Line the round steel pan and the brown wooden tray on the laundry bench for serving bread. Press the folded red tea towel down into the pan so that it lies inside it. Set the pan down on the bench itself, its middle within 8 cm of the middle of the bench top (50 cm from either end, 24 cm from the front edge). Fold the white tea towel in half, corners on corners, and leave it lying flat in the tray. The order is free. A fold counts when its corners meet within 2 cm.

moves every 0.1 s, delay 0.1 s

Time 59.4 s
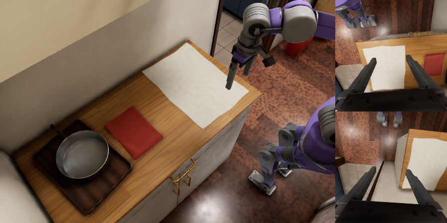C558 R597679477500600500425500434080e691637442 L556685393500600500425500433080e658633375

hold
L497502500500499501500
L493505499500496502495
L486509497500492504500
L479514496500489506500
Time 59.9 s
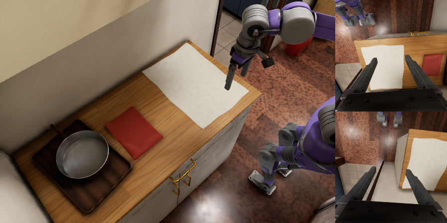C558 R597679477500600500425500433080e691637442 L553687392497600500430498429075e657633375

L474517495500487508500
L472519495500485509495
L471519495501485509500
L470519495501485510500
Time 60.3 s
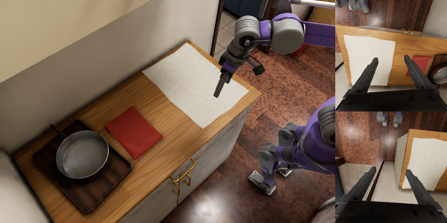C558 R597679477500600500425500433080e691637442 L541695390484599499448491415070e653633376

L471519494500484510500
L471519494500484509496
L471519494500485509500
L471519494500485509497
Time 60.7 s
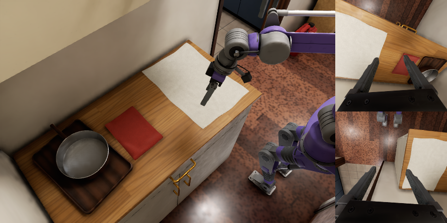C558 R597679477500600500425500433080e691637442 L527704388471596494472485405066e648633377

L471519494500485509500
L471519494500485510500
L472518493500484510500
L472518493501484509495
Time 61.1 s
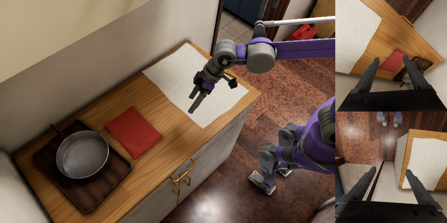C558 R597679477500600500425500433080e691637442 L514713385460591486497483401063e640633378

L472519493501485509500
L472519493500485509500
L472518494500485509500
L472518494500485509495
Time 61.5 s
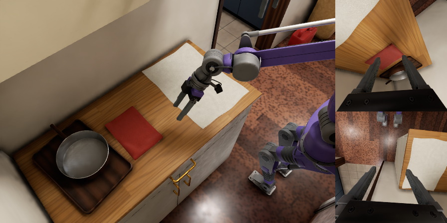C558 R597679477500600500425500433080e691637442 L502721382453585476523486404058e628636380

L472519493500484509500
L472519493500484509500
L473518493500485509500
L473518493500485509497
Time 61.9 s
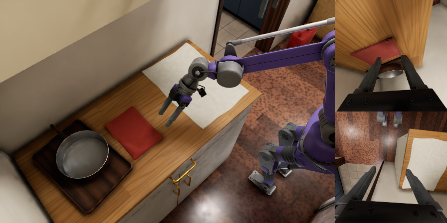C558 R597679477500600500425500433080e692637442 L491728380449579466544490411053e618640382

L474518493501485509500
L476517493501486509500
L481514495500489507500
L486509497500492504500
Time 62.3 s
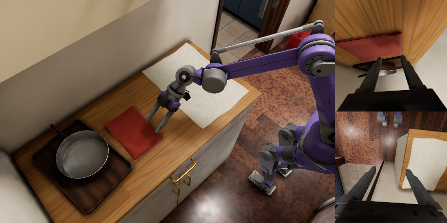C558 R597679477500600500425500433080e692637442 L479737376448572454565499424050e603649386

L493505498500495502500
hold
L500500500
hold
hold
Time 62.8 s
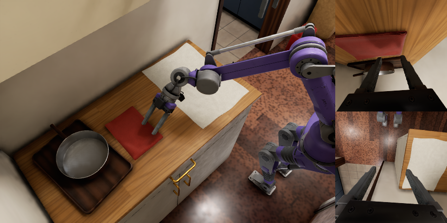C558 R597679477500600500425500433080e691637442 L477738376448571452568500427050e600651387

L498503499
L495509496
L492516493
L490522490
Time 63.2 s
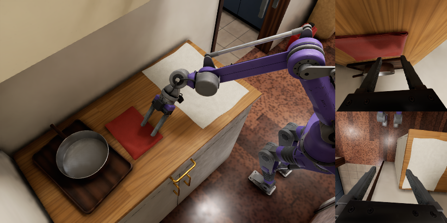C558 R597679477500600500425500433080e691637442 L475742374448571452568500427050e598653387

L491521491
L495517495
L498512498
L499508500
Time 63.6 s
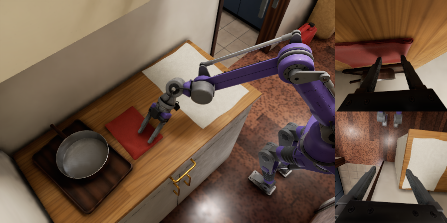C558 R597679477500600500425500433080e691637442 L472750372448571452568500427050e593657386

L500504500
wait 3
L499501500
L499502499
L499503498
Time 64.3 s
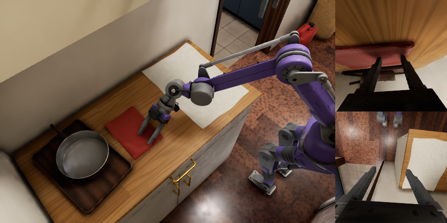C558 R597679477500600500425500433080e691637442 L472751372448571452568500427050e592658387

L498503498500500501494
L498503499500500500500
L499504499500500499490
L499504499501500499490
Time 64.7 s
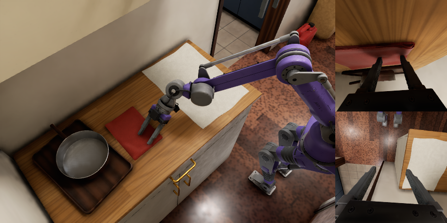C558 R598679477500600500425500433080e691637442 L472751371448570452568500427040e592658387

L499504499501500499490
hold
L498505500501500499490
hold
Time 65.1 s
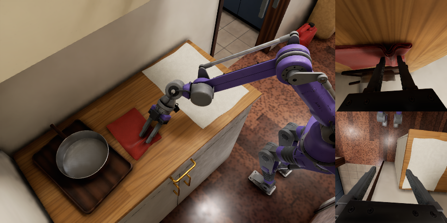C558 R598679477500600500425500433080e691637442 L472751371448571452568500426022e592658386

L499505500501500499490
L499505500501500499490
L499505499501500499487
hold
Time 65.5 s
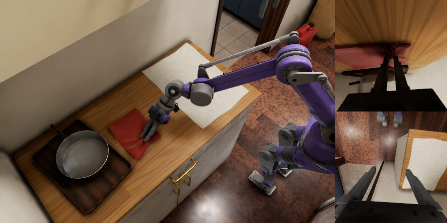C558 R598679477500600500425500433080e691637442 L472751371448571452568500426009e592658386

L500506499502500498500
hold
hold
L500505500
hold
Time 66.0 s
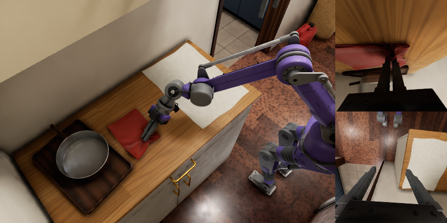C558 R598679477500600500425500433080e691637442 L472751371449572453567500426005e592658386

L499504499
hold
hold
L498495501
L497487503
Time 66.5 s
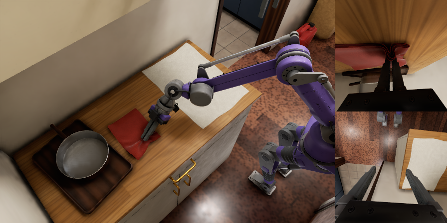C558 R598679477500600500425500433080e691637442 L472751371449572454568500426005e592658386

L495476505
L493466507
L491461507500501501500
L488459505500503502500
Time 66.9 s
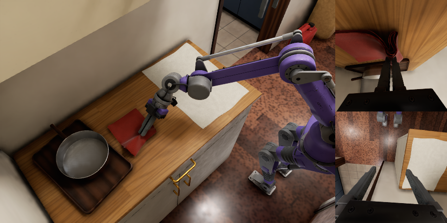C558 R597679477500600500425500433080e691637442 L469739374450573454568500426004e595655386

L482460501499507504500
L477462497499511506500
L474464494499515508500
L472465493498517509500
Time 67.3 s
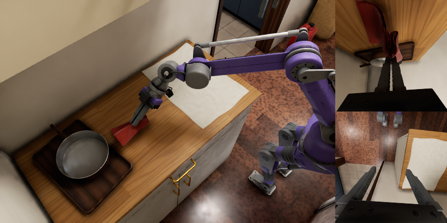C558 R597679477500600500425500433080e691637442 L460721374440570460558503418004e598652383

L470466493498517509500
L469468494499516509500
L466475496499515509500
L462482497499514508500
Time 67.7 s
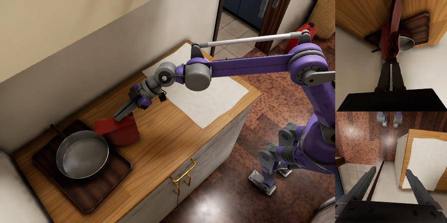C558 R597679477500600500425500433080e691637442 L449708372425561474538507408004e598652380

L458488498499513507500
L455493499499513507500
L456496499499512507500
L460496499500511506500
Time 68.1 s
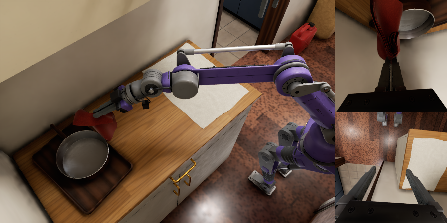C558 R597679477500600500425500433080e692637442 L428702371415551491515508402004e583665375

L470497499500509504500
L481498500500506503500
L491499501
L498500501500501501500
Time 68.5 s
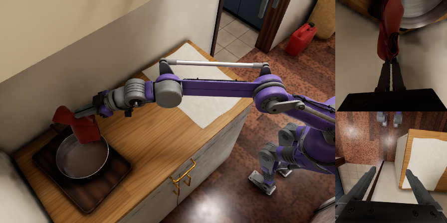C558 R597679477500600500425500433080e691637442 L416701370412547501504509400004e575678371

hold
hold
hold
L500500500
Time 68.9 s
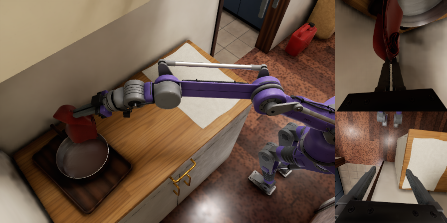C558 R597679477500600500425500433080e691637442 L416701371411546501504509400004e575677371

hold
hold
hold
hold
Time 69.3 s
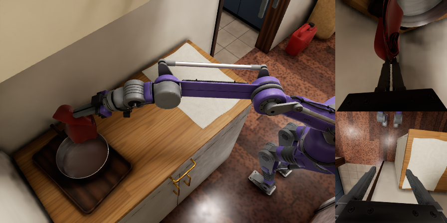C558 R597679477500600500425500433080e691637442 L416701371411546501504509400004e575677371

hold
hold
L500505496499500499500
L501512492499500497500
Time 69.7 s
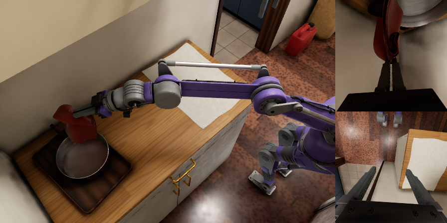C558 R597679477500600500425500433080e691637442 L416701370411546501504509400004e575677371

L502520486498499495500
L503527480497499494500
L503529475497499494500
L503528472497498494500
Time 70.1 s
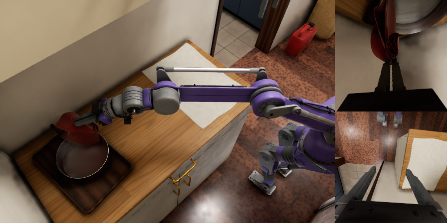C558 R597679477500600500425500433080e691637442 L417710363415553498505505400004e574680369

L504527470497498494500
L504526469497498495500
L503525469498499495500
L503525471498499495500
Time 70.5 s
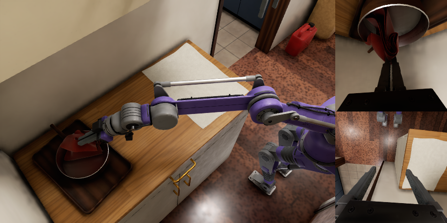C558 R597679477500600500425500433080e691637442 L418722350420559493509500400004e572684364

L502525475498499496500
L502524479498499497500
L502523483498499498500
L502521486498499498500
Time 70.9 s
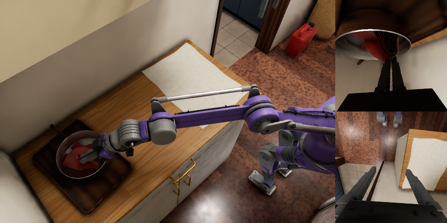C558 R597679477500600500425500433080e691637442 L419732340423563491510497401004e570689361

L501516490
L500510493499500499530
L500505496
hold
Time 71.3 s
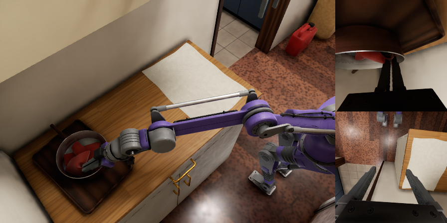C558 R597679477500600500425500433080e691637442 L419740335424564489510495401015e569692359

hold
hold
hold
hold
L504495501
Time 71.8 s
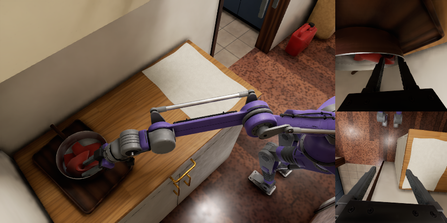C558 R597679477500600500425500433080e691637442 L420740335424564489510495401034e569692359

L508490502
L515485502501499500500
L520481502501498499500
L523482502501496497500
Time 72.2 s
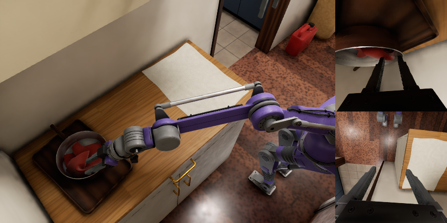C558 R597679477500600500425500433080e691637442 L426733335425565488512495401034e574679361

L524486502503493495500
L524492500504489494500
L524496499505487492500
L525498499506486491500
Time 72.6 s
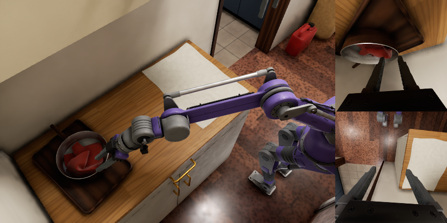C558 R597679477500600500425500433080e691637442 L436729336433572481526499404034e580670364

L525499499506486491500
L525499499506486492500
L525499499506486491500
L525499499505486491500
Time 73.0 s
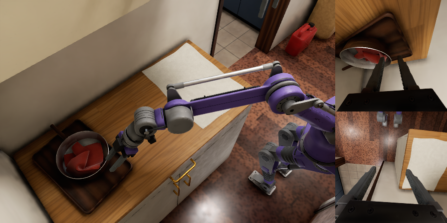C558 R597679477500600500425500433080e691637442 L448729335448582475547503412034e583666366

L523501500505486491500
L519507500506485491500
L514514500506486491503
L507520500505487492500
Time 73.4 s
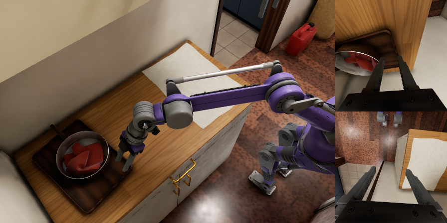C558 R597679477500600500425500433080e691637442 L456732335465590473565503424036e581668366

L502523500505488493500
L501520500504491494500
L501513500502494496500
L500506500
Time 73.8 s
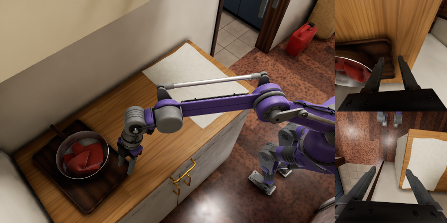C558 R597679477500600500425500433080e691637442 L457740335477594474576500435037e575678364

L500502500
hold
hold
L499505499
L498510498
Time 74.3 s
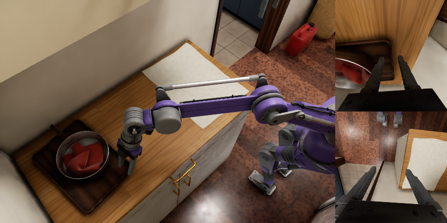C558 R597679477500600500425500433080e691637442 L457740335478594474576500435037e574679364

L497516497
L497520496
L498517497
L499511499501500500500
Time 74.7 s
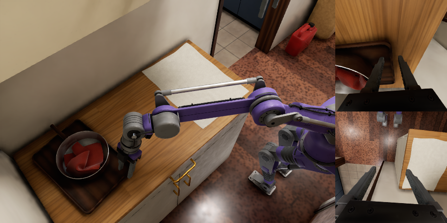C558 R597679477500600500425500433080e691637442 L456747334478594474576500435037e573681363

L500506500
hold
L500500500
L500500500500500500463
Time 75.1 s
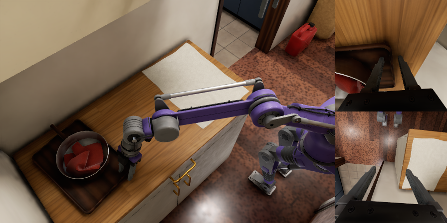C558 R597679477500600500425500433080e691637442 L456750333478594475576501435037e573682363

hold
hold
hold
hold
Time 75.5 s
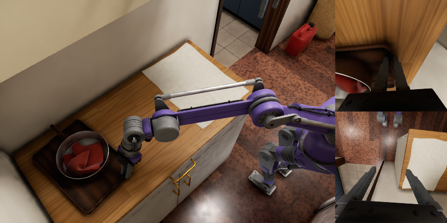C558 R597679477500600500425500433080e691637442 L456750333478594475576501435007e573682363

hold
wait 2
L504500496500500499500
L511500491
L520500483501500498500
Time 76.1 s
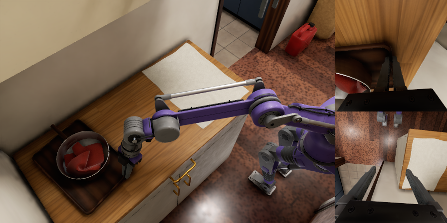C558 R597679477500600500425500433080e691637442 L457750332478594475576500435007e573682363

L528500477502499498500
L534500475503498497500
L537500477503497496500
L539500480503495496500
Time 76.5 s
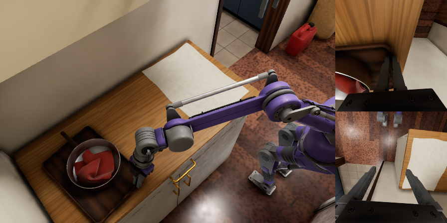C558 R597679477500600500425500433080e691637442 L472750321481595477576500435007e582667360

L540500485504493497500
L542500492504491497500
L543500498504489496500
L540500508504487497500
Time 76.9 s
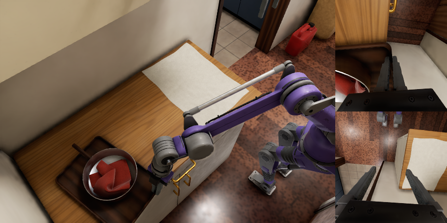C558 R597679477500600500425500433080e691637442 L490750317487597480584500445007e591657360

L537500516505485497500
L532500524505483497500
L526500530505482498500
L519500533504483498500
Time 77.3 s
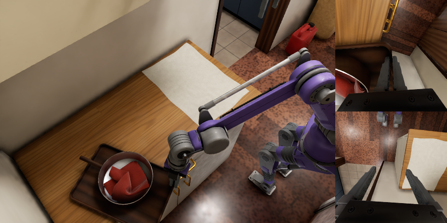C558 R597679477500600500425500433080e691637442 L504750327494598483595500468007e599650365

L514500535504483498500
L510500536504482499500
L507500537504482500500
L504500538505482500500
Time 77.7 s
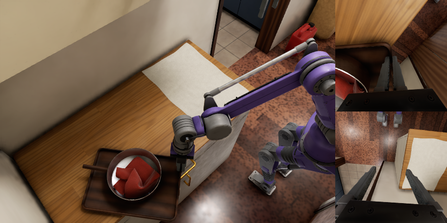C558 R597679477500600500425500433080e691637442 L509750340499599485600500491007e601648369

L502500538505482500500
L502500538504482500500
L503500540504482501500
L504500541504483501500
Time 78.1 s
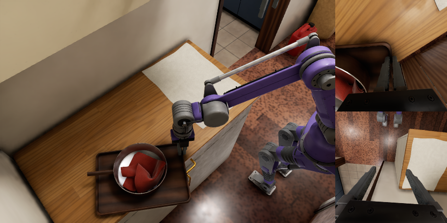C558 R597679477500600500425500433080e691637442 L510750360502600491598500522007e603647374

L506501541504483501500
L507501541504484501500
L509501540504485502500
L509501536504487502500
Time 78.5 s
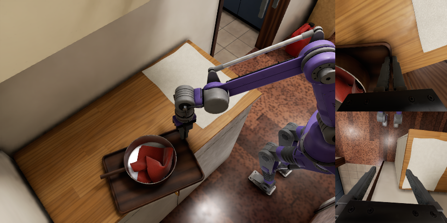C558 R597679477500600500425500433080e691637442 L514750377502600495589500545007e606645379

L508501532504489502500
L507501527503491501500
L507501523502493501500
L505501517502495501500
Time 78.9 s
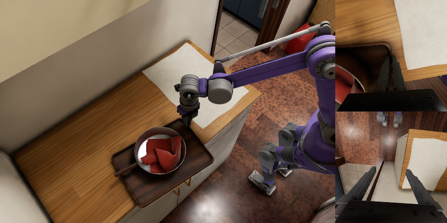C558 R597679477500600500425500433080e691637442 L517750388501600498583500556007e608644381

L503501511502496501500
L502501505
hold
L500501500
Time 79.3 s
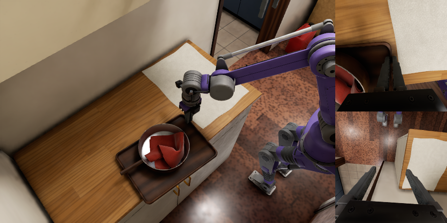C558 R597679477500600500425500433080e691637442 L518750393500600499581500559007e610644382

hold
L500500500500500500500
hold
hold
hold
L500500500500500500529
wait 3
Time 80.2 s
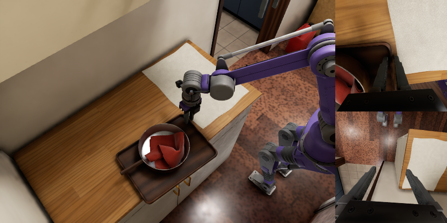C558 R597679477500600500425500433080e691637442 L518750393500600499581500559024e610644382

hold
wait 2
L500496499
L500490499501499500500
L500480500
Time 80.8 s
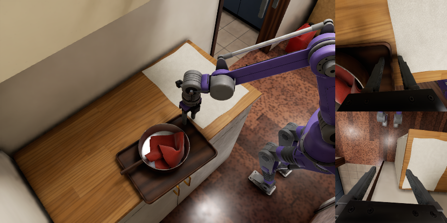C558 R597679477500600500425500433080e691637442 L518749392500600499581500559036e611643382

L499471500
L499469496499500501500
L498471490498500502500
L495478481497500504500
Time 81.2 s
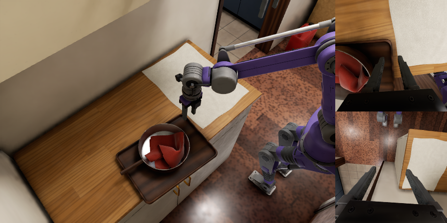C558 R597679477500600500425500433080e691637442 L518738392500600499580501560036e615641381

L492487472496501506500
L491494467495501508500
L491498466495500508500
L493500473496500506500
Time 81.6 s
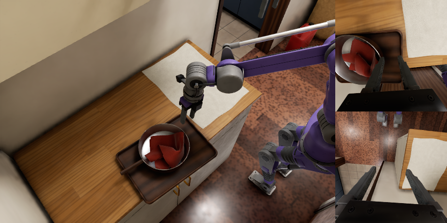C558 R597679477500600500425500433080e691637442 L515731380491599494580511559036e619639379

L495500482497500504500
L497500491498500502500
hold
L500500499
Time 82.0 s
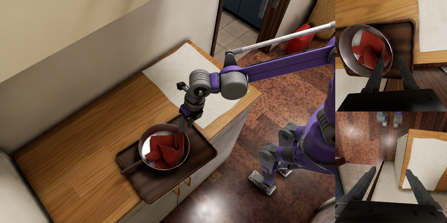C558 R597679477500600500425500433080e691637442 L512731372484598489579519558036e621638378

hold
hold
L500503500
L499508500499501501500
L498514500
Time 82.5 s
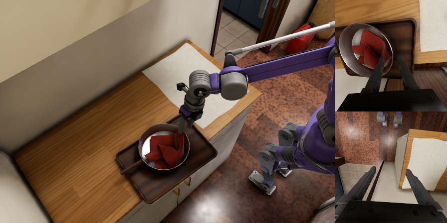C558 R597679477500600500425500433080e691637442 L512732371484598489579519558036e620638378

L498519500
L497520499
L497519498
L497516498
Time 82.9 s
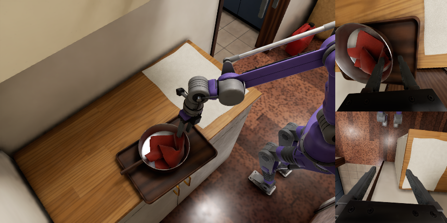C558 R597679477500600500425500433080e691637442 L511742371483598488579520557036e616640378

L498511498
L499506499
hold
hold
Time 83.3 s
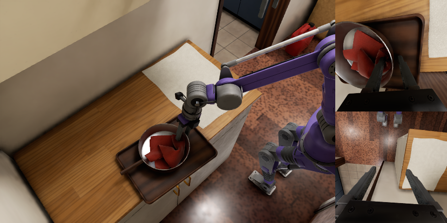C558 R597679477500600500425500433080e691637442 L510745371483598488579520557036e614641378

L500499500500501500464
hold
L500500500
hold
hold
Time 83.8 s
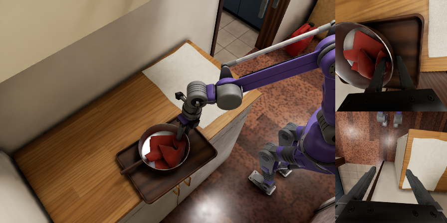C558 R597679477500600500425500433080e691637442 L510745371483598489580520557020e614641378

hold
hold
hold
hold
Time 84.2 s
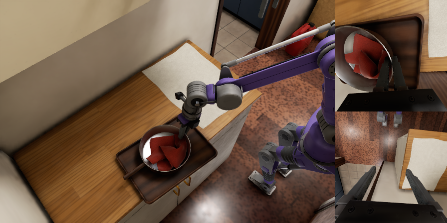C558 R597679477500600500425500433080e691637442 L510745371483598489580520557008e614641378

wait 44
L500498500
L500495500
L500488500499499500500
L500481501
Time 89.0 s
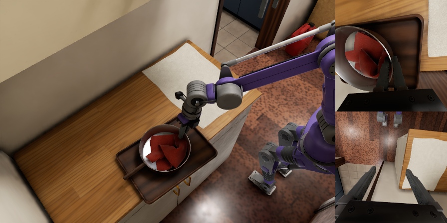C558 R597679477500600500425500433080e691637442 L510742371484598488580520557008e615641378

L499476503
L498474506
L494479516
L488487526
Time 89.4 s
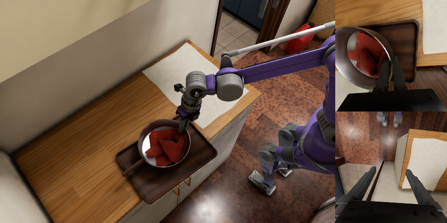C558 R597679477500600500425500433080e691637442 L509732374484598488580519557009e617639379

L484495534
L482500538
L482501540
L482501540
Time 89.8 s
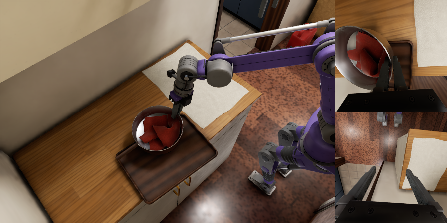C558 R597679477500600500425500433080e691637442 L503732388485598488580519557009e613642381

L482501540
L482501540
L483502538
L484505534
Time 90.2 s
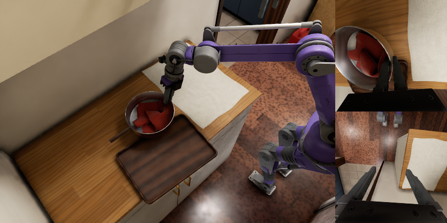C558 R597679477500600500425500433080e691637442 L494733408485598488580519557009e602650388

L488510526
L492516518
L495519510
L497520505
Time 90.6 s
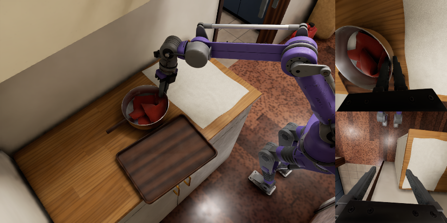C558 R597679477500600500425500433080e691637442 L490738417485598488580519557009e597655392

L499517503
L500513502
L500508500
L500505499
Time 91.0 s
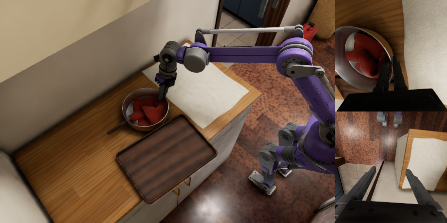C558 R597679477500600500425500433080e691637442 L490746418484598488579520557008e595658393

L500503499
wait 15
L500500500
hold
hold
hold
hold
L500500500500500500528
hold
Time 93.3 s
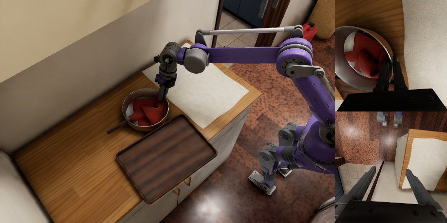C558 R597679477500600500425500433080e691637442 L490746418484598488579520557008e595658393

hold
hold
hold
hold
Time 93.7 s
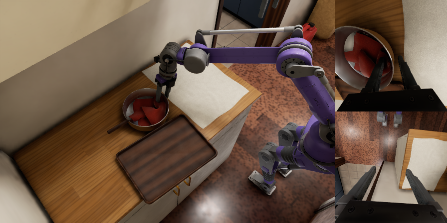C558 R597679477500600500425500433080e691637442 L490746418484598488579520557036e595658393

L500497500
L502489501
L503479502
L504471502500501500497
L501473498501505498495
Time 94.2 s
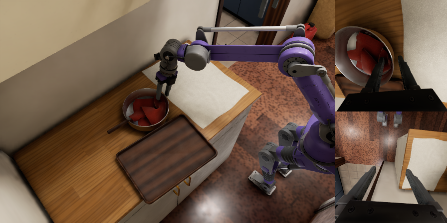C558 R597679477500600500425500433080e691637442 L491740419484598488580520557036e597655393

L495484491501510497500
L489494486502513496496
L487499483502515495500
L486501481502517494497
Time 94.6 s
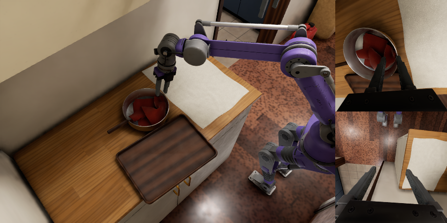C558 R597679477500600500425500433080e691637442 L488733414487599492589515544027e594657390

L486501481502517494500
L486502481502517495496
L486502481502517495500
L487503482502515495500
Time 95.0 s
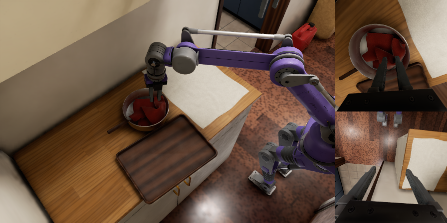C558 R597679477500600500425500433080e691637442 L482734407494600497597507522020e588663387

L490508485501513496500
L493515489501510497500
L496523495
L498527498
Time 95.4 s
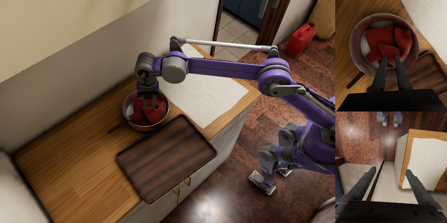C558 R597679477500600500425500433080e691637442 L477739400500600500600500502020e580672384

L500526500500500500500
L500522500
L500516500
L500511500
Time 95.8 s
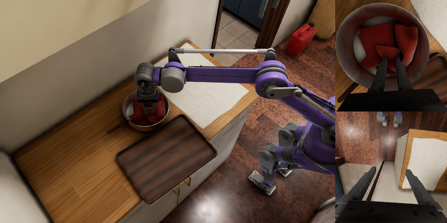C558 R597679477500600500425500433080e691637442 L477749400500600500600500502020e579673384

L500507500
hold
hold
hold
hold
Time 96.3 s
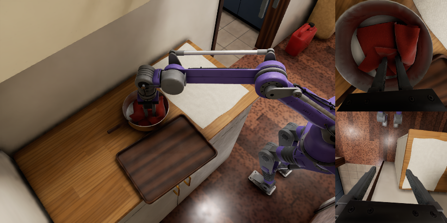C558 R598679477500600500425500433080e692637442 L477750400500600500600500502020e579673384

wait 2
R496503500500498501500 L499498500500501500500
R493506500500494502500 L499490500499502500500
R490510499500490504500 L500481500498504500500
R488514499500487506500 L501472501498505501500
R487516499501485508500 L501468501498505501500
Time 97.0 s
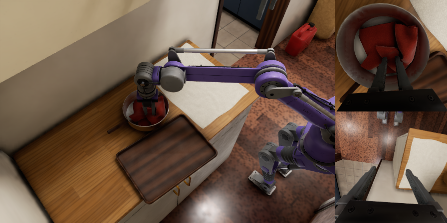C558 R595682477497600500432498427080e692637442 L477746400500600499600500498020e580673385

R485517499501484508495 L500469501498506501503
R483518498500483507500 L502474502498507501500
R483518498500483508492 L505479505497508502506
R484517499500483508500 L509486509496509502500
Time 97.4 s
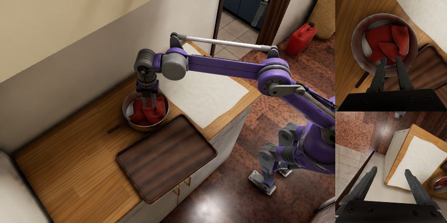C558 R588690476485599498452492413075e694637441 L478733400498600496599501489023e581670385

R485517499501483508496 L512493513496510502503
R483518499501484508500 L512497514496511502500
R483518499500484507496 L513498514496511501503
R484517499500483507500 L513498514496511501500
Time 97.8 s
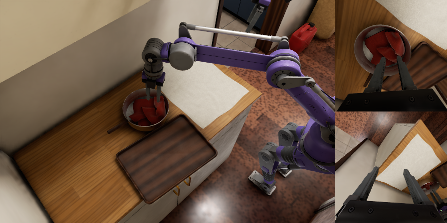C558 R580699476473596493481488403063e693637442 L483728406493599490596504471032e589662389

R484517499500483508496 L513498515496511502503
R484518499501484508500 L513498514496511502500
R484518498501484508496 L513497514496511502500
R484517498500483508500 L513498515496511502500
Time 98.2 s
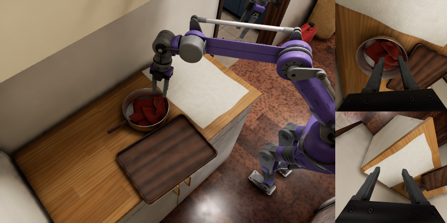C558 R573706475465593486508488401055e690638444 L489727413488598485589504455035e596656391

R484517499500483507496 L513498515495511502506
R485517499500483507500 L513498515495511502500
R485517498500483508496 L513497515496511501500
R485518498501484508500 L513497514496511501500
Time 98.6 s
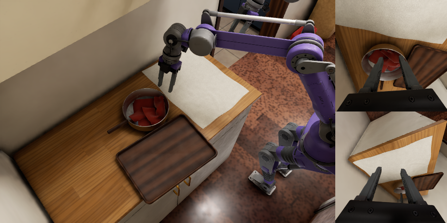C558 R566714475459588476535491407047e684641447 L495726419482597481580503440041e603651393

R485518498501484507500 L513498514496511502504
R485516498500484507500 L513498514496511502500
R487515498500485507500 L511498513496510501500
R490511499500489505500 L508499510498507501500
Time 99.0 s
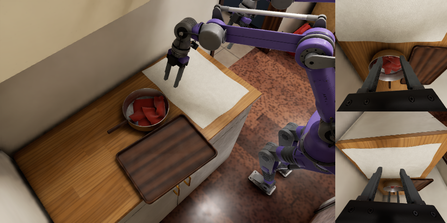C558 R559722474457584467557497418047e677646451 L501725425476595478569501427045e608648394

R494507499500493503497 L505499507499504501500
R497504500 L503499503499502500500
R499501500
hold
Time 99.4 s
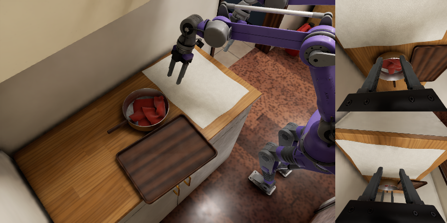C558 R557725474457582463565500424044e674648453 L503725428474594478564500423045e610647394

hold
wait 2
R499505498 L500506500
R497512496 L500513500
R493522494 L500522500
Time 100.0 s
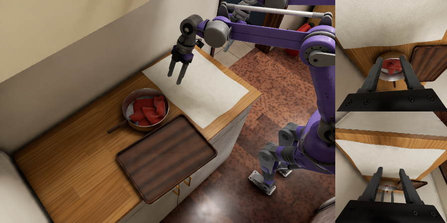C558 R556725473456582463564500424044e674648453 L503726428474594478564500423045e610647394

R490530493 L500529500
R490534491 L500533500
R490534490 L501535500
R491531492 L501532500
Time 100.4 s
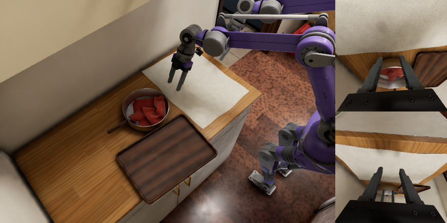C558 R552739469456582463564500424044e667653454 L503740428474594478564500423045e606650396

R493527494501500501500 L501527500
R496521496 L500520500
R498514498500500500500 L500513500
R500508500 L500508500
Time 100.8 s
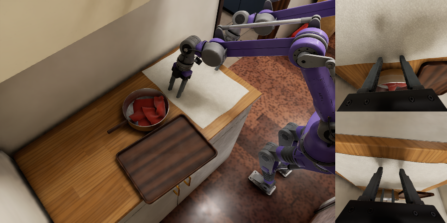C558 R549750467456582463564501424044e663657455 L503751428474594478564500423045e604653398

R500505500 L500505500
hold
L500502500
L500502500500499500500
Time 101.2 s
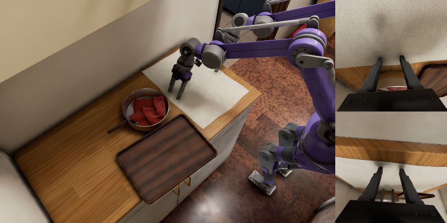C558 R549752467456582463564500423044e663657455 L503752428474594478564500423045e603653398

hold
L500502500500500500500
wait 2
R500502501501500500492 L500502500500500500490
L500502500500500499490
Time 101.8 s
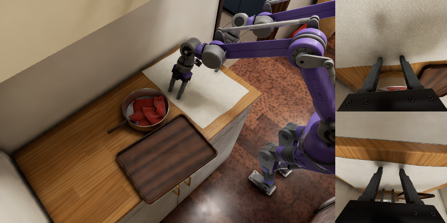C558 R549752467455582463564501423044e663657455 L503752428474594478565500424045e603653398

R500502500501499499490 L500502500501500499490
R500502501501499499490 L499502500501500499490
R499502501501500499490 L499502500501500499490
R499502501501500499490 L499502500500500500490
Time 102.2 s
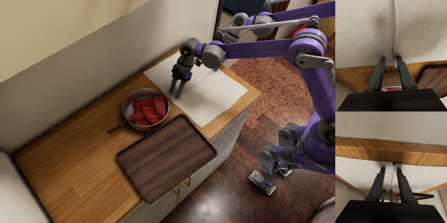C558 R550752467456582463565500424024e663657455 L503752428475594479565500424026e603653398

R499502501501500499490 L500502500500500500490
L500502500501500499492
R500502500501500500493 L499502500501500499492
R500502500501500499493 L499502500500500500494
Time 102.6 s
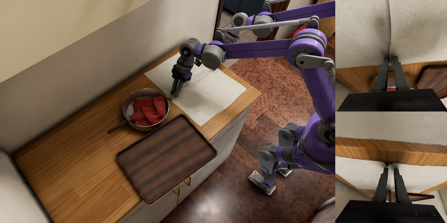C558 R550752467457583464565501424006e663657455 L503752428475595479565500424006e603653398

R499502501501500499495 L499502501500500500500
L499502501501500499495
hold
L499501500
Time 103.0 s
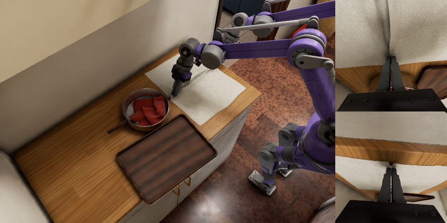C558 R550752467457583464565500424002e663657455 L503752428476595480565500424002e603653398

hold
R500501501
hold
hold
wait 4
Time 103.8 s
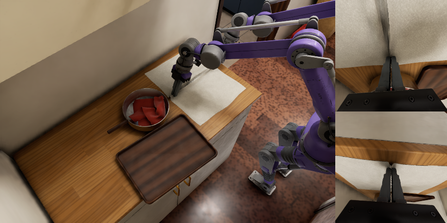C558 R550752467457583464565501424002e663657454 L503752428476595480565500424002e603653397

R500496500 L500495500
R500490499 L501489499
R501483498 L502482498
R502477498 L502477497
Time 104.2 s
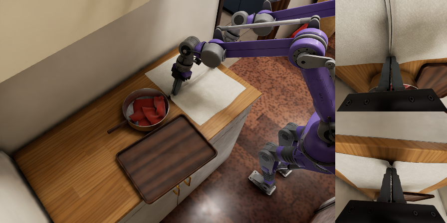C558 R550747467458583465565501424002e664655454 L504748428476595480565500424002e605651396

R503470497 L502471497
R503465496 L503466496
R504463494 L504462494
R505462491 L505462492
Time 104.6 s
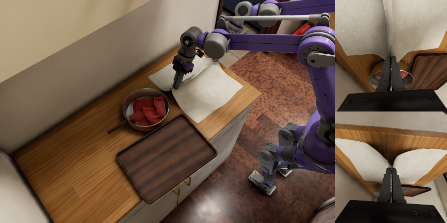C558 R551735465458584465565501424002e668651452 L505735426476595480565500424002e608648394

R506462487 L507462487
R508462483 L508463483
R510463479 L509463479
R510463476 L511463475
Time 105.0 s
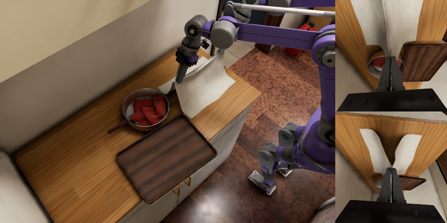C558 R554718459458584465565501424002e676645448 L508718420476595480565500424002e615643390

R511463473 L512464473
R511465471 L511465472
R509469469499500499500 L508468470
R506473467 L505473468
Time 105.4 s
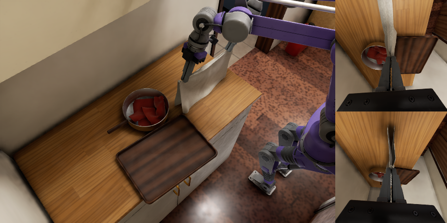C558 R559700445458584465565500424002e686639442 L513700406476595480565501424002e626637383

R501480463498500499500 L501481464499501500500
R498487460498501499500 L497487461
R494494457497501499500 L493493458
R491498454497501498500 L490497456499501501500
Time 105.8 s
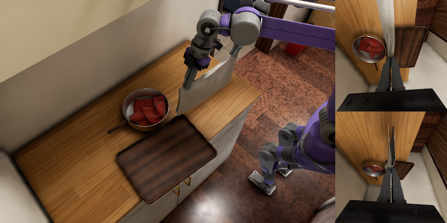C558 R559694430459584463564497423002e687638439 L512694391476595480564500423002e629636381

R490500453497501498500 L489500455
R490500453497501498500 L489500455499501500500
R491500453496501498500 L488500455
R490500453496501498500 L488500454500501501500
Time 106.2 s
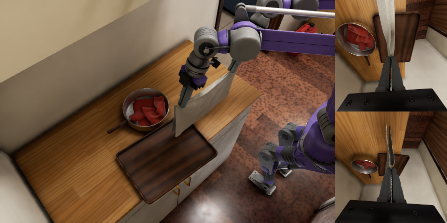C558 R554694406461583460562491422002e682640435 L507694369475595480563500422002e626636378

R490500453497501498500 L489500454500501501500
R491500453497501498500 L489500455499501500500
R491500453497501498500 L489500456499501500500
R490500454496501498500 L489500456499501501500
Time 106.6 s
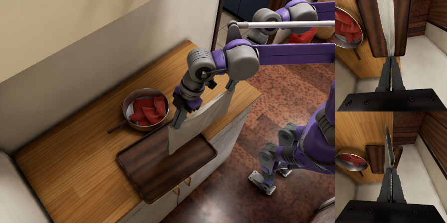C558 R549694385463582457560486422002e675643429 L502694348474595480561500421002e621638374

R491501456496501499500 L490500458499501501500
R492501459497501499500 L490500460499501500500
R493501462498501498500 L491500464
R492501465498501498500 L492501466499501500500
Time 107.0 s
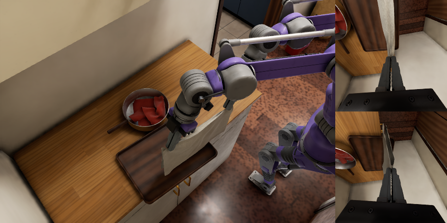C558 R545694367465581454559481421002e668648423 L497694331474594480560500420002e614640369

R493501467497501499500 L492501467
R494502468497501499500 L492501469500501501500
R494502468497501499500 L493501470
R493501470498501499500 L493501471
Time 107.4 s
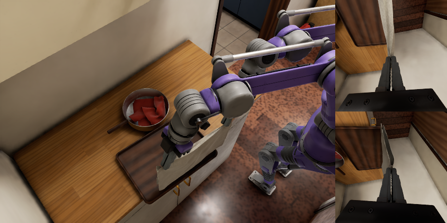C558 R542695352465580451557477421002e661653417 L493694317473594480559500419002e608644364

R494501474498500499500 L494501475499501500500
R496502479498500499500 L495501480
R497501485 L496500486
R498500490 L498499491
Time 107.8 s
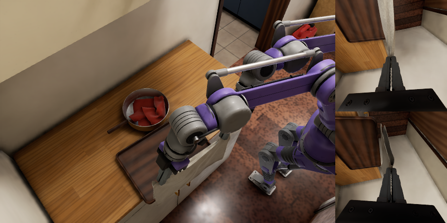C558 R540695343466580450556474422002e657658412 L491695308473594480558499419002e604646360

hold
L500500499
hold
hold
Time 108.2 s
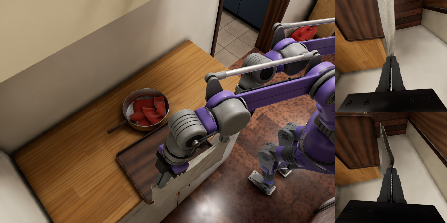C558 R540695341466579450557474422002e656659411 L491695306472594480558499419002e603647359

hold
hold
hold
hold
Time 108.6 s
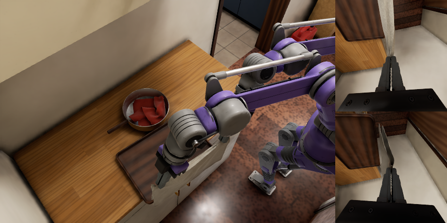C558 R540695341466579450557474422002e656659411 L491695306472594480558499419002e603647359

hold
hold
hold
hold
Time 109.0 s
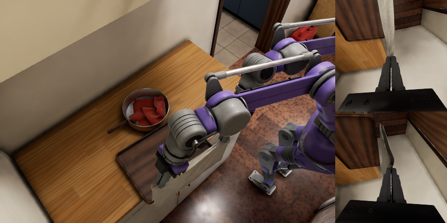C558 R540695341466579450557474422002e656659411 L491695306473594480558499419002e603647359

hold
hold
hold
hold
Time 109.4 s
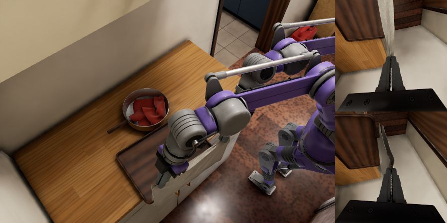C558 R540695341466579450557474422002e656659411 L491695306473594480558499419002e603647359

hold
hold
hold
hold
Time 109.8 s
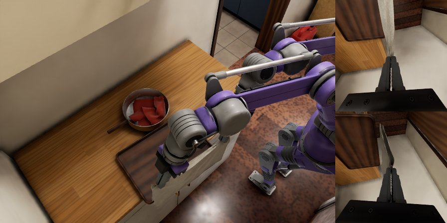C558 R540695341466579450557474422002e656659411 L491695306473594480558499419002e603647359

hold
hold
R500505500 L500505500
R500511501 L499512501
R500519502 L499520501
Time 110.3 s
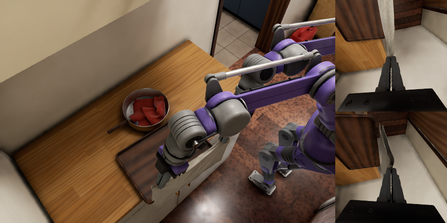C558 R540698341466579450557474422002e657659411 L491697306472594480558499419002e603647359

R500525502 L499526502501500500500
R497527505500501500500 L496529505
R494527509 L493529509
R490526515501500501500 L489526515
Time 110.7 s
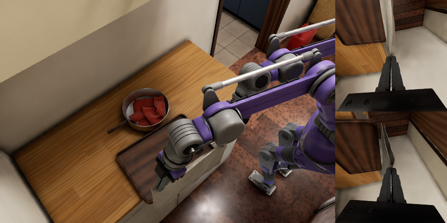C558 R538709344465579450556475421002e657658413 L489710309472594480558500419002e603647360

R487524520502500501500 L486523520
R484522522502500501500 L484522522
R484521522503500501500 L483522523
R483522523503500502500 L483521523
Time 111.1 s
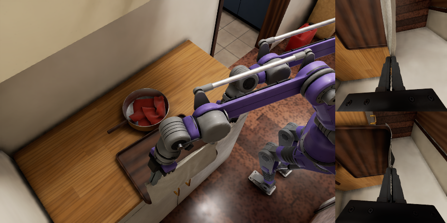C558 R532720353464580452557478420002e653662415 L482720318473594480558500419002e598650362

R483521524502500502500 L483520523
R483521524502500501500 L483520524
R483521523502500501500 L483521524
R483521524503500502500 L483521523500501501500
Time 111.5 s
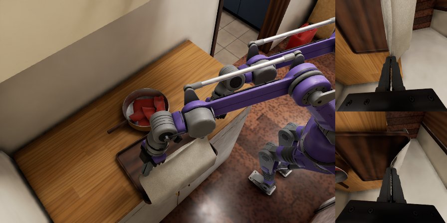C558 R524729364462581455557482420002e648667417 L475729329473594480558500419002e592655364

R483521524503500502500 L483521523
R483521523502501502500 L483520524
R483520523502501502500 L482520524
R484519523503500501500 L483519523
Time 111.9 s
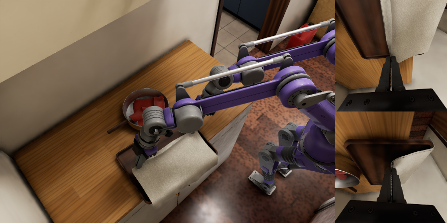C558 R518738373460581458557486419002e645672419 L468737338472594480558501418002e588660366

R484517522503500501500 L484517521
R485513521502500502500 L486513519
R487510519 L487510518
R488507518501500501500 L488508516
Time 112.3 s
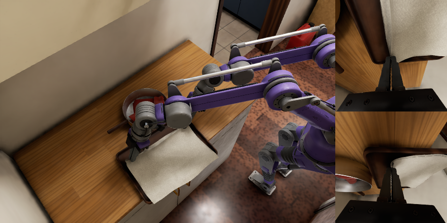C558 R510745384458582460558490419002e639682422 L461744348472594480558500418002e581668369

R489505515502500501500 L490506515
R491504512 L492504510
R494503508 L495503506
L498502504
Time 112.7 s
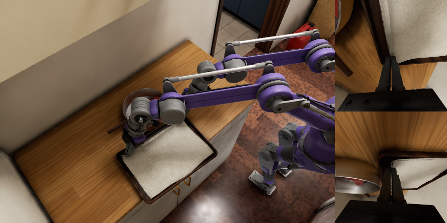C558 R506747389457582462558492419002e636688423 L457747353472594480558500418002e578673371

R500500501500500501522 L499500501500500500522
L500500500
R500500500
L500500500
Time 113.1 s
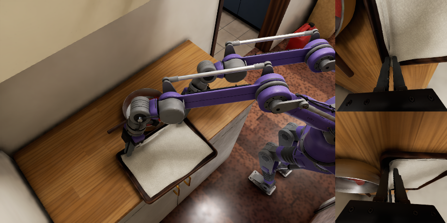C558 R506747389457582462558493419024e637687424 L457747353472594480558500418021e578673371

hold
hold
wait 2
R501495501 L500495500
R503489502 L500489500
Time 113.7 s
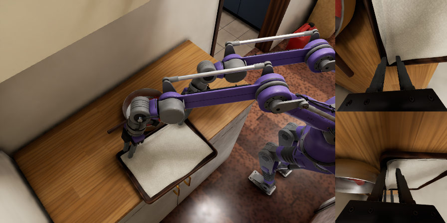C558 R506747389457582462558493419024e637687424 L457746353472594480558500418024e578673371

R505482504 L500481500
R507475505 L501475500500499500500
R511473508 L502474501500498500500
R516473511 L503475502501496500500
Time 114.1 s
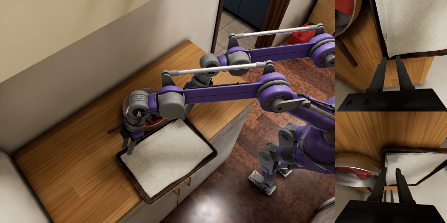C558 R510736392457582462558493419024e640679425 L457736354472594480559500419024e579671371

R523476516 L505479505502491500500
R530479521 L508483506503487499500
R535481524 L510486508504484499500
R537482525 L511488509505483500500
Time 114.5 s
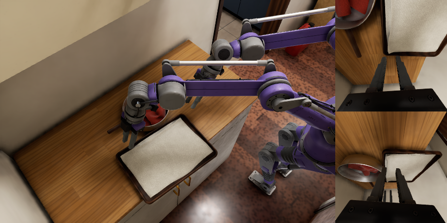C558 R522726400456581462558493419024e653661431 L461728356477595480573503432024e579671372

R538483526 L511489509504482500500
R538483526500500499507 L511489508504482499500
R538484525501500499500 L512491510505482499500
R537486525501501498514 L515494512505482499500
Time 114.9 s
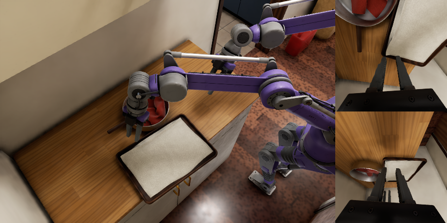C558 R540719412457582462558493419031e669647436 L466723360483597481589507455024e580670373

R536488524502502498500 L518497514504483499500
R535490524503503497508 L521500516504483499500
R534491524503504496500 L523502517504482499500
R534491524503504496508 L524504518504482499500
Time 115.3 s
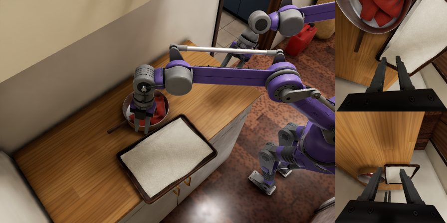C558 R556714422458585467554493416046e683640438 L475723367489598483598507481024e586662375

R534492523504504496500 L523504519505483499500
R534492523504504496507 L524504519505483499500
R534492523503504497500 L524504518504482499500
R535492524504504497508 L524504518504482499500
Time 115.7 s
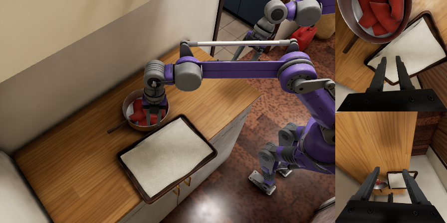C558 R571710433461588474548495412061e697635438 L486725375494599488599507509024e593655378

R534492523504504496500 L523504519505482499500
R534492523503504496507 L523504519505482499500
R534492523503504496500 L524504519505483499500
R534492524504504496504 L524504519504483499500
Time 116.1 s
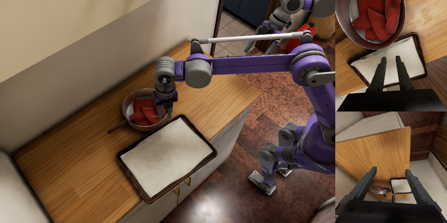C558 R587706443465592481542497409076e710633436 L496727383498600494593504536024e601649380

R533492522504504496500 L522506518504483499500
R529493520503504497500 L520510516504485499497
R521495515502503498500 L514519512503489499500
R514496509502501498500 L509526508502493499500
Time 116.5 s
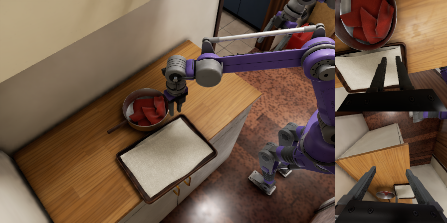C558 R599703451467594487537500407080e719632433 L505732390500600499583501556021e606646381

R506498504 L504525504
L501519501500499500500
L500510500
L500503500
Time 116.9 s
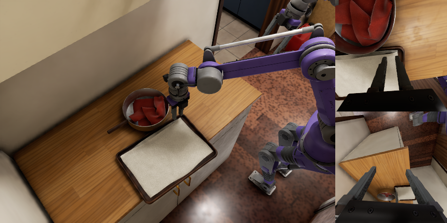C558 R601703452469594488537500407080e721632433 L506740391500600500581500559021e605647381

hold
hold
L500505499
L500510499
L500515500
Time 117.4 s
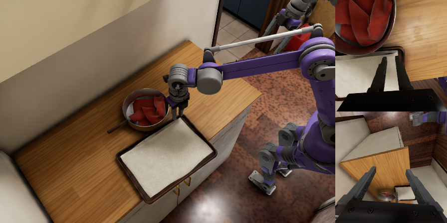C558 R601703452469594488537500407080e720632433 L506742391500600500581500559021e604647381

L500519500501500500500
L500517499
L500511499
L500498500
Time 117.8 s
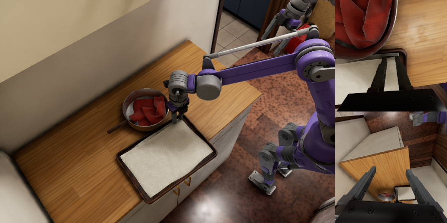C558 R601703452469594488537500407080e720632433 L506749391500600500581500559021e602649382

L502486501
L509485502
L517490502
L522496503
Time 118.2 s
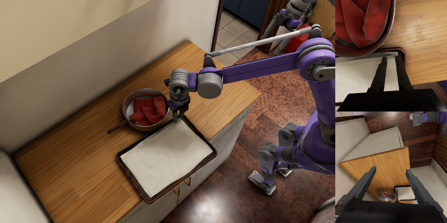C558 R601703452469594488537500407080e720632433 L509745392500600500581500559021e606646381

L522501504
L516508503
L509514502
L504515501
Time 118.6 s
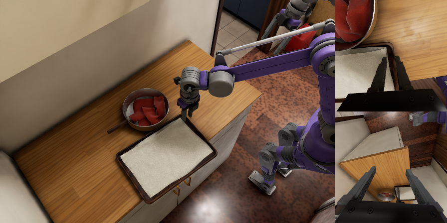C558 R601703452469594488537500407080e720632433 L517746393500600500581500559021e611643382

L501512500
L500506500
hold
hold
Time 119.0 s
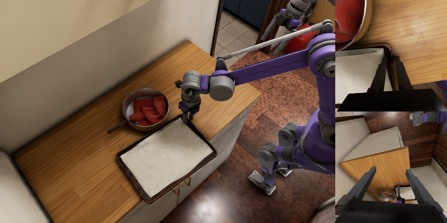C558 R601703452469594488537500407080e720632433 L518750393500600500581500559021e610644382

L500500500500500500479
hold
hold
hold
hold
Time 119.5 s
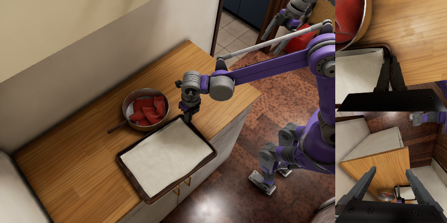C558 R601703452469594488537500407080e720632433 L518750393500600500581500559007e610644382

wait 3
L500500495499503500500
L501500489499506499500
L502500480498510499500
L503500472497513499500
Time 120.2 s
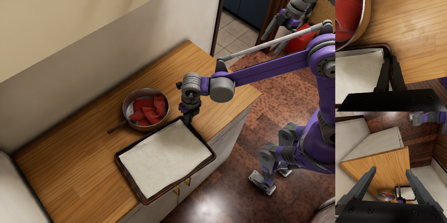C558 R601703452469594488537500407080e720632433 L518750388500600500586500551007e610644381

L502500467496515498500
L500499465495517498500
L496499464495517498500
L492500464495517498500
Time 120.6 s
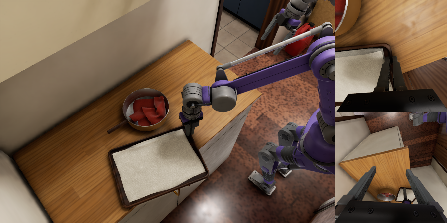C558 R601703452469594488537500407080e720632433 L518750373502600494596500529007e609644378

L489500464495517499500
L485499465496517500500
L481499465495517500500
L477499467495517500500
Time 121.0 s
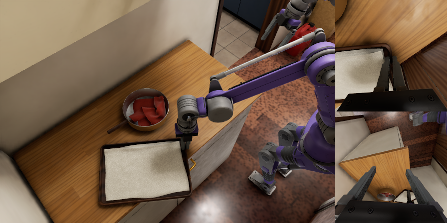C558 R601703452469594488537500407080e720632433 L512750359500599490600500506007e606645375

L472500470495517500500
L469500472495516500500
L466499475495516501500
L463499479495516502500
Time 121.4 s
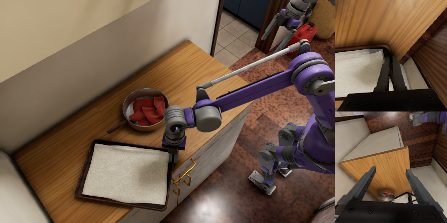C558 R601703452469594488537500407080e720632433 L497750345496599484597500477007e595653370

L461499482495515502500
L460499485495515502500
L460499488496515502500
L460499491496514502500
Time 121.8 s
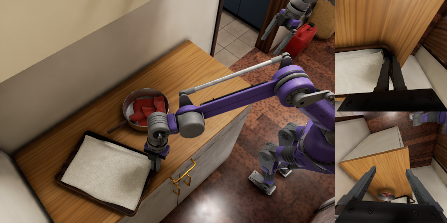C558 R601703452469594488537500407080e720632433 L480750338490598480589500455007e585663366

L461499494496513503500
L463500497496512503500
L469500498497510503500
L475499498497508502500
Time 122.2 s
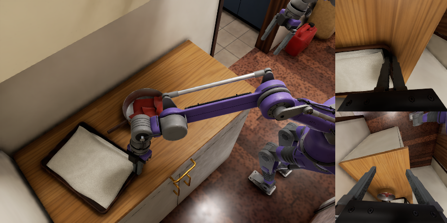C558 R601703452469594488537500407080e720632433 L464750336484596479580500440007e576676364

L483499499498506502500
L489499500498504502500
R501500501 L495499500
hold
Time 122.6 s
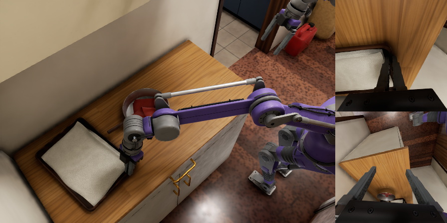C558 R601703452469594488537500407080e720632433 L459750336481596478576500435007e573682363

hold
hold
L500499500500500501517
hold
hold
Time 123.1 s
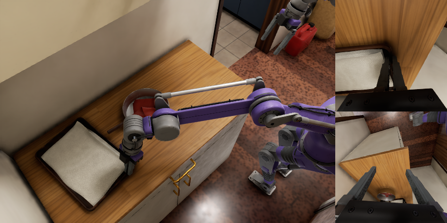C558 R601703453469594488537500407080e721632433 L459750336481596478576500435007e573681363

L500499500499501500500
hold
L500501500500500500500
L500498500
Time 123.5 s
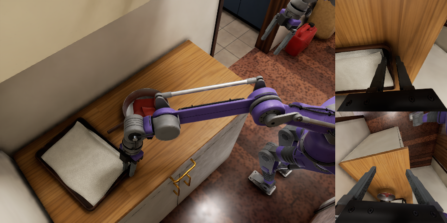C558 R601703453469594488537500407080e721632433 L459750336481596478575500434024e573681364

L500492500
L502485502500500500507
L504478503
L509473504500500500519
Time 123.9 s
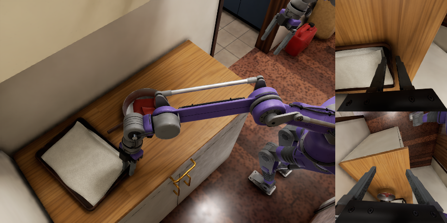C558 R601703452469594488537500407080e721632433 L459745337481596478576500434031e575679364

L516470504
L523470504500500500516
L531471505
L535472506500500500517
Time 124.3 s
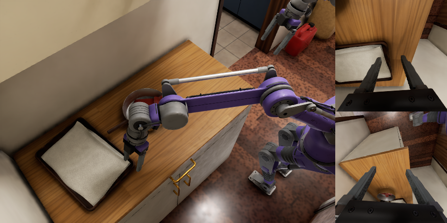C558 R601703453469594488537500407080e720632433 L467732338481596478576500434061e584663367

L537473506
L536474505500500500505
L533476505
L527481504
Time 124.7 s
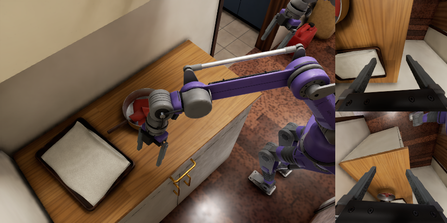C558 R601703453469594488537500407080e720632433 L482722340480595478575500434080e597651369

L518487503
L510493501
L504498500
hold
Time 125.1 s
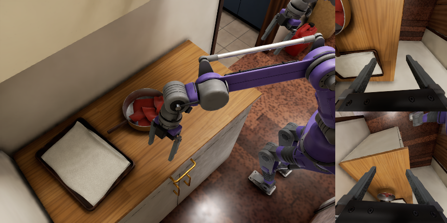C558 R601703453469594488537500407080e720632433 L490715342480595478575500434080e605645371

hold
hold
hold
hold
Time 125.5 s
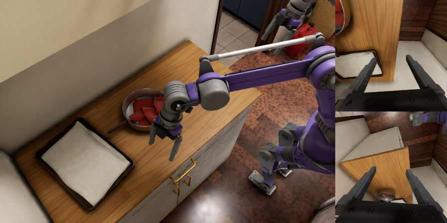C558 R601703453469594488537500407080e721632433 L491715341480596478575500434080e605645371

hold
hold
hold
hold
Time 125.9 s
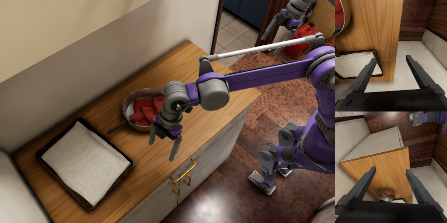C558 R601703453469594488537500407080e721632433 L491715341480596478575500434080e605645371

done
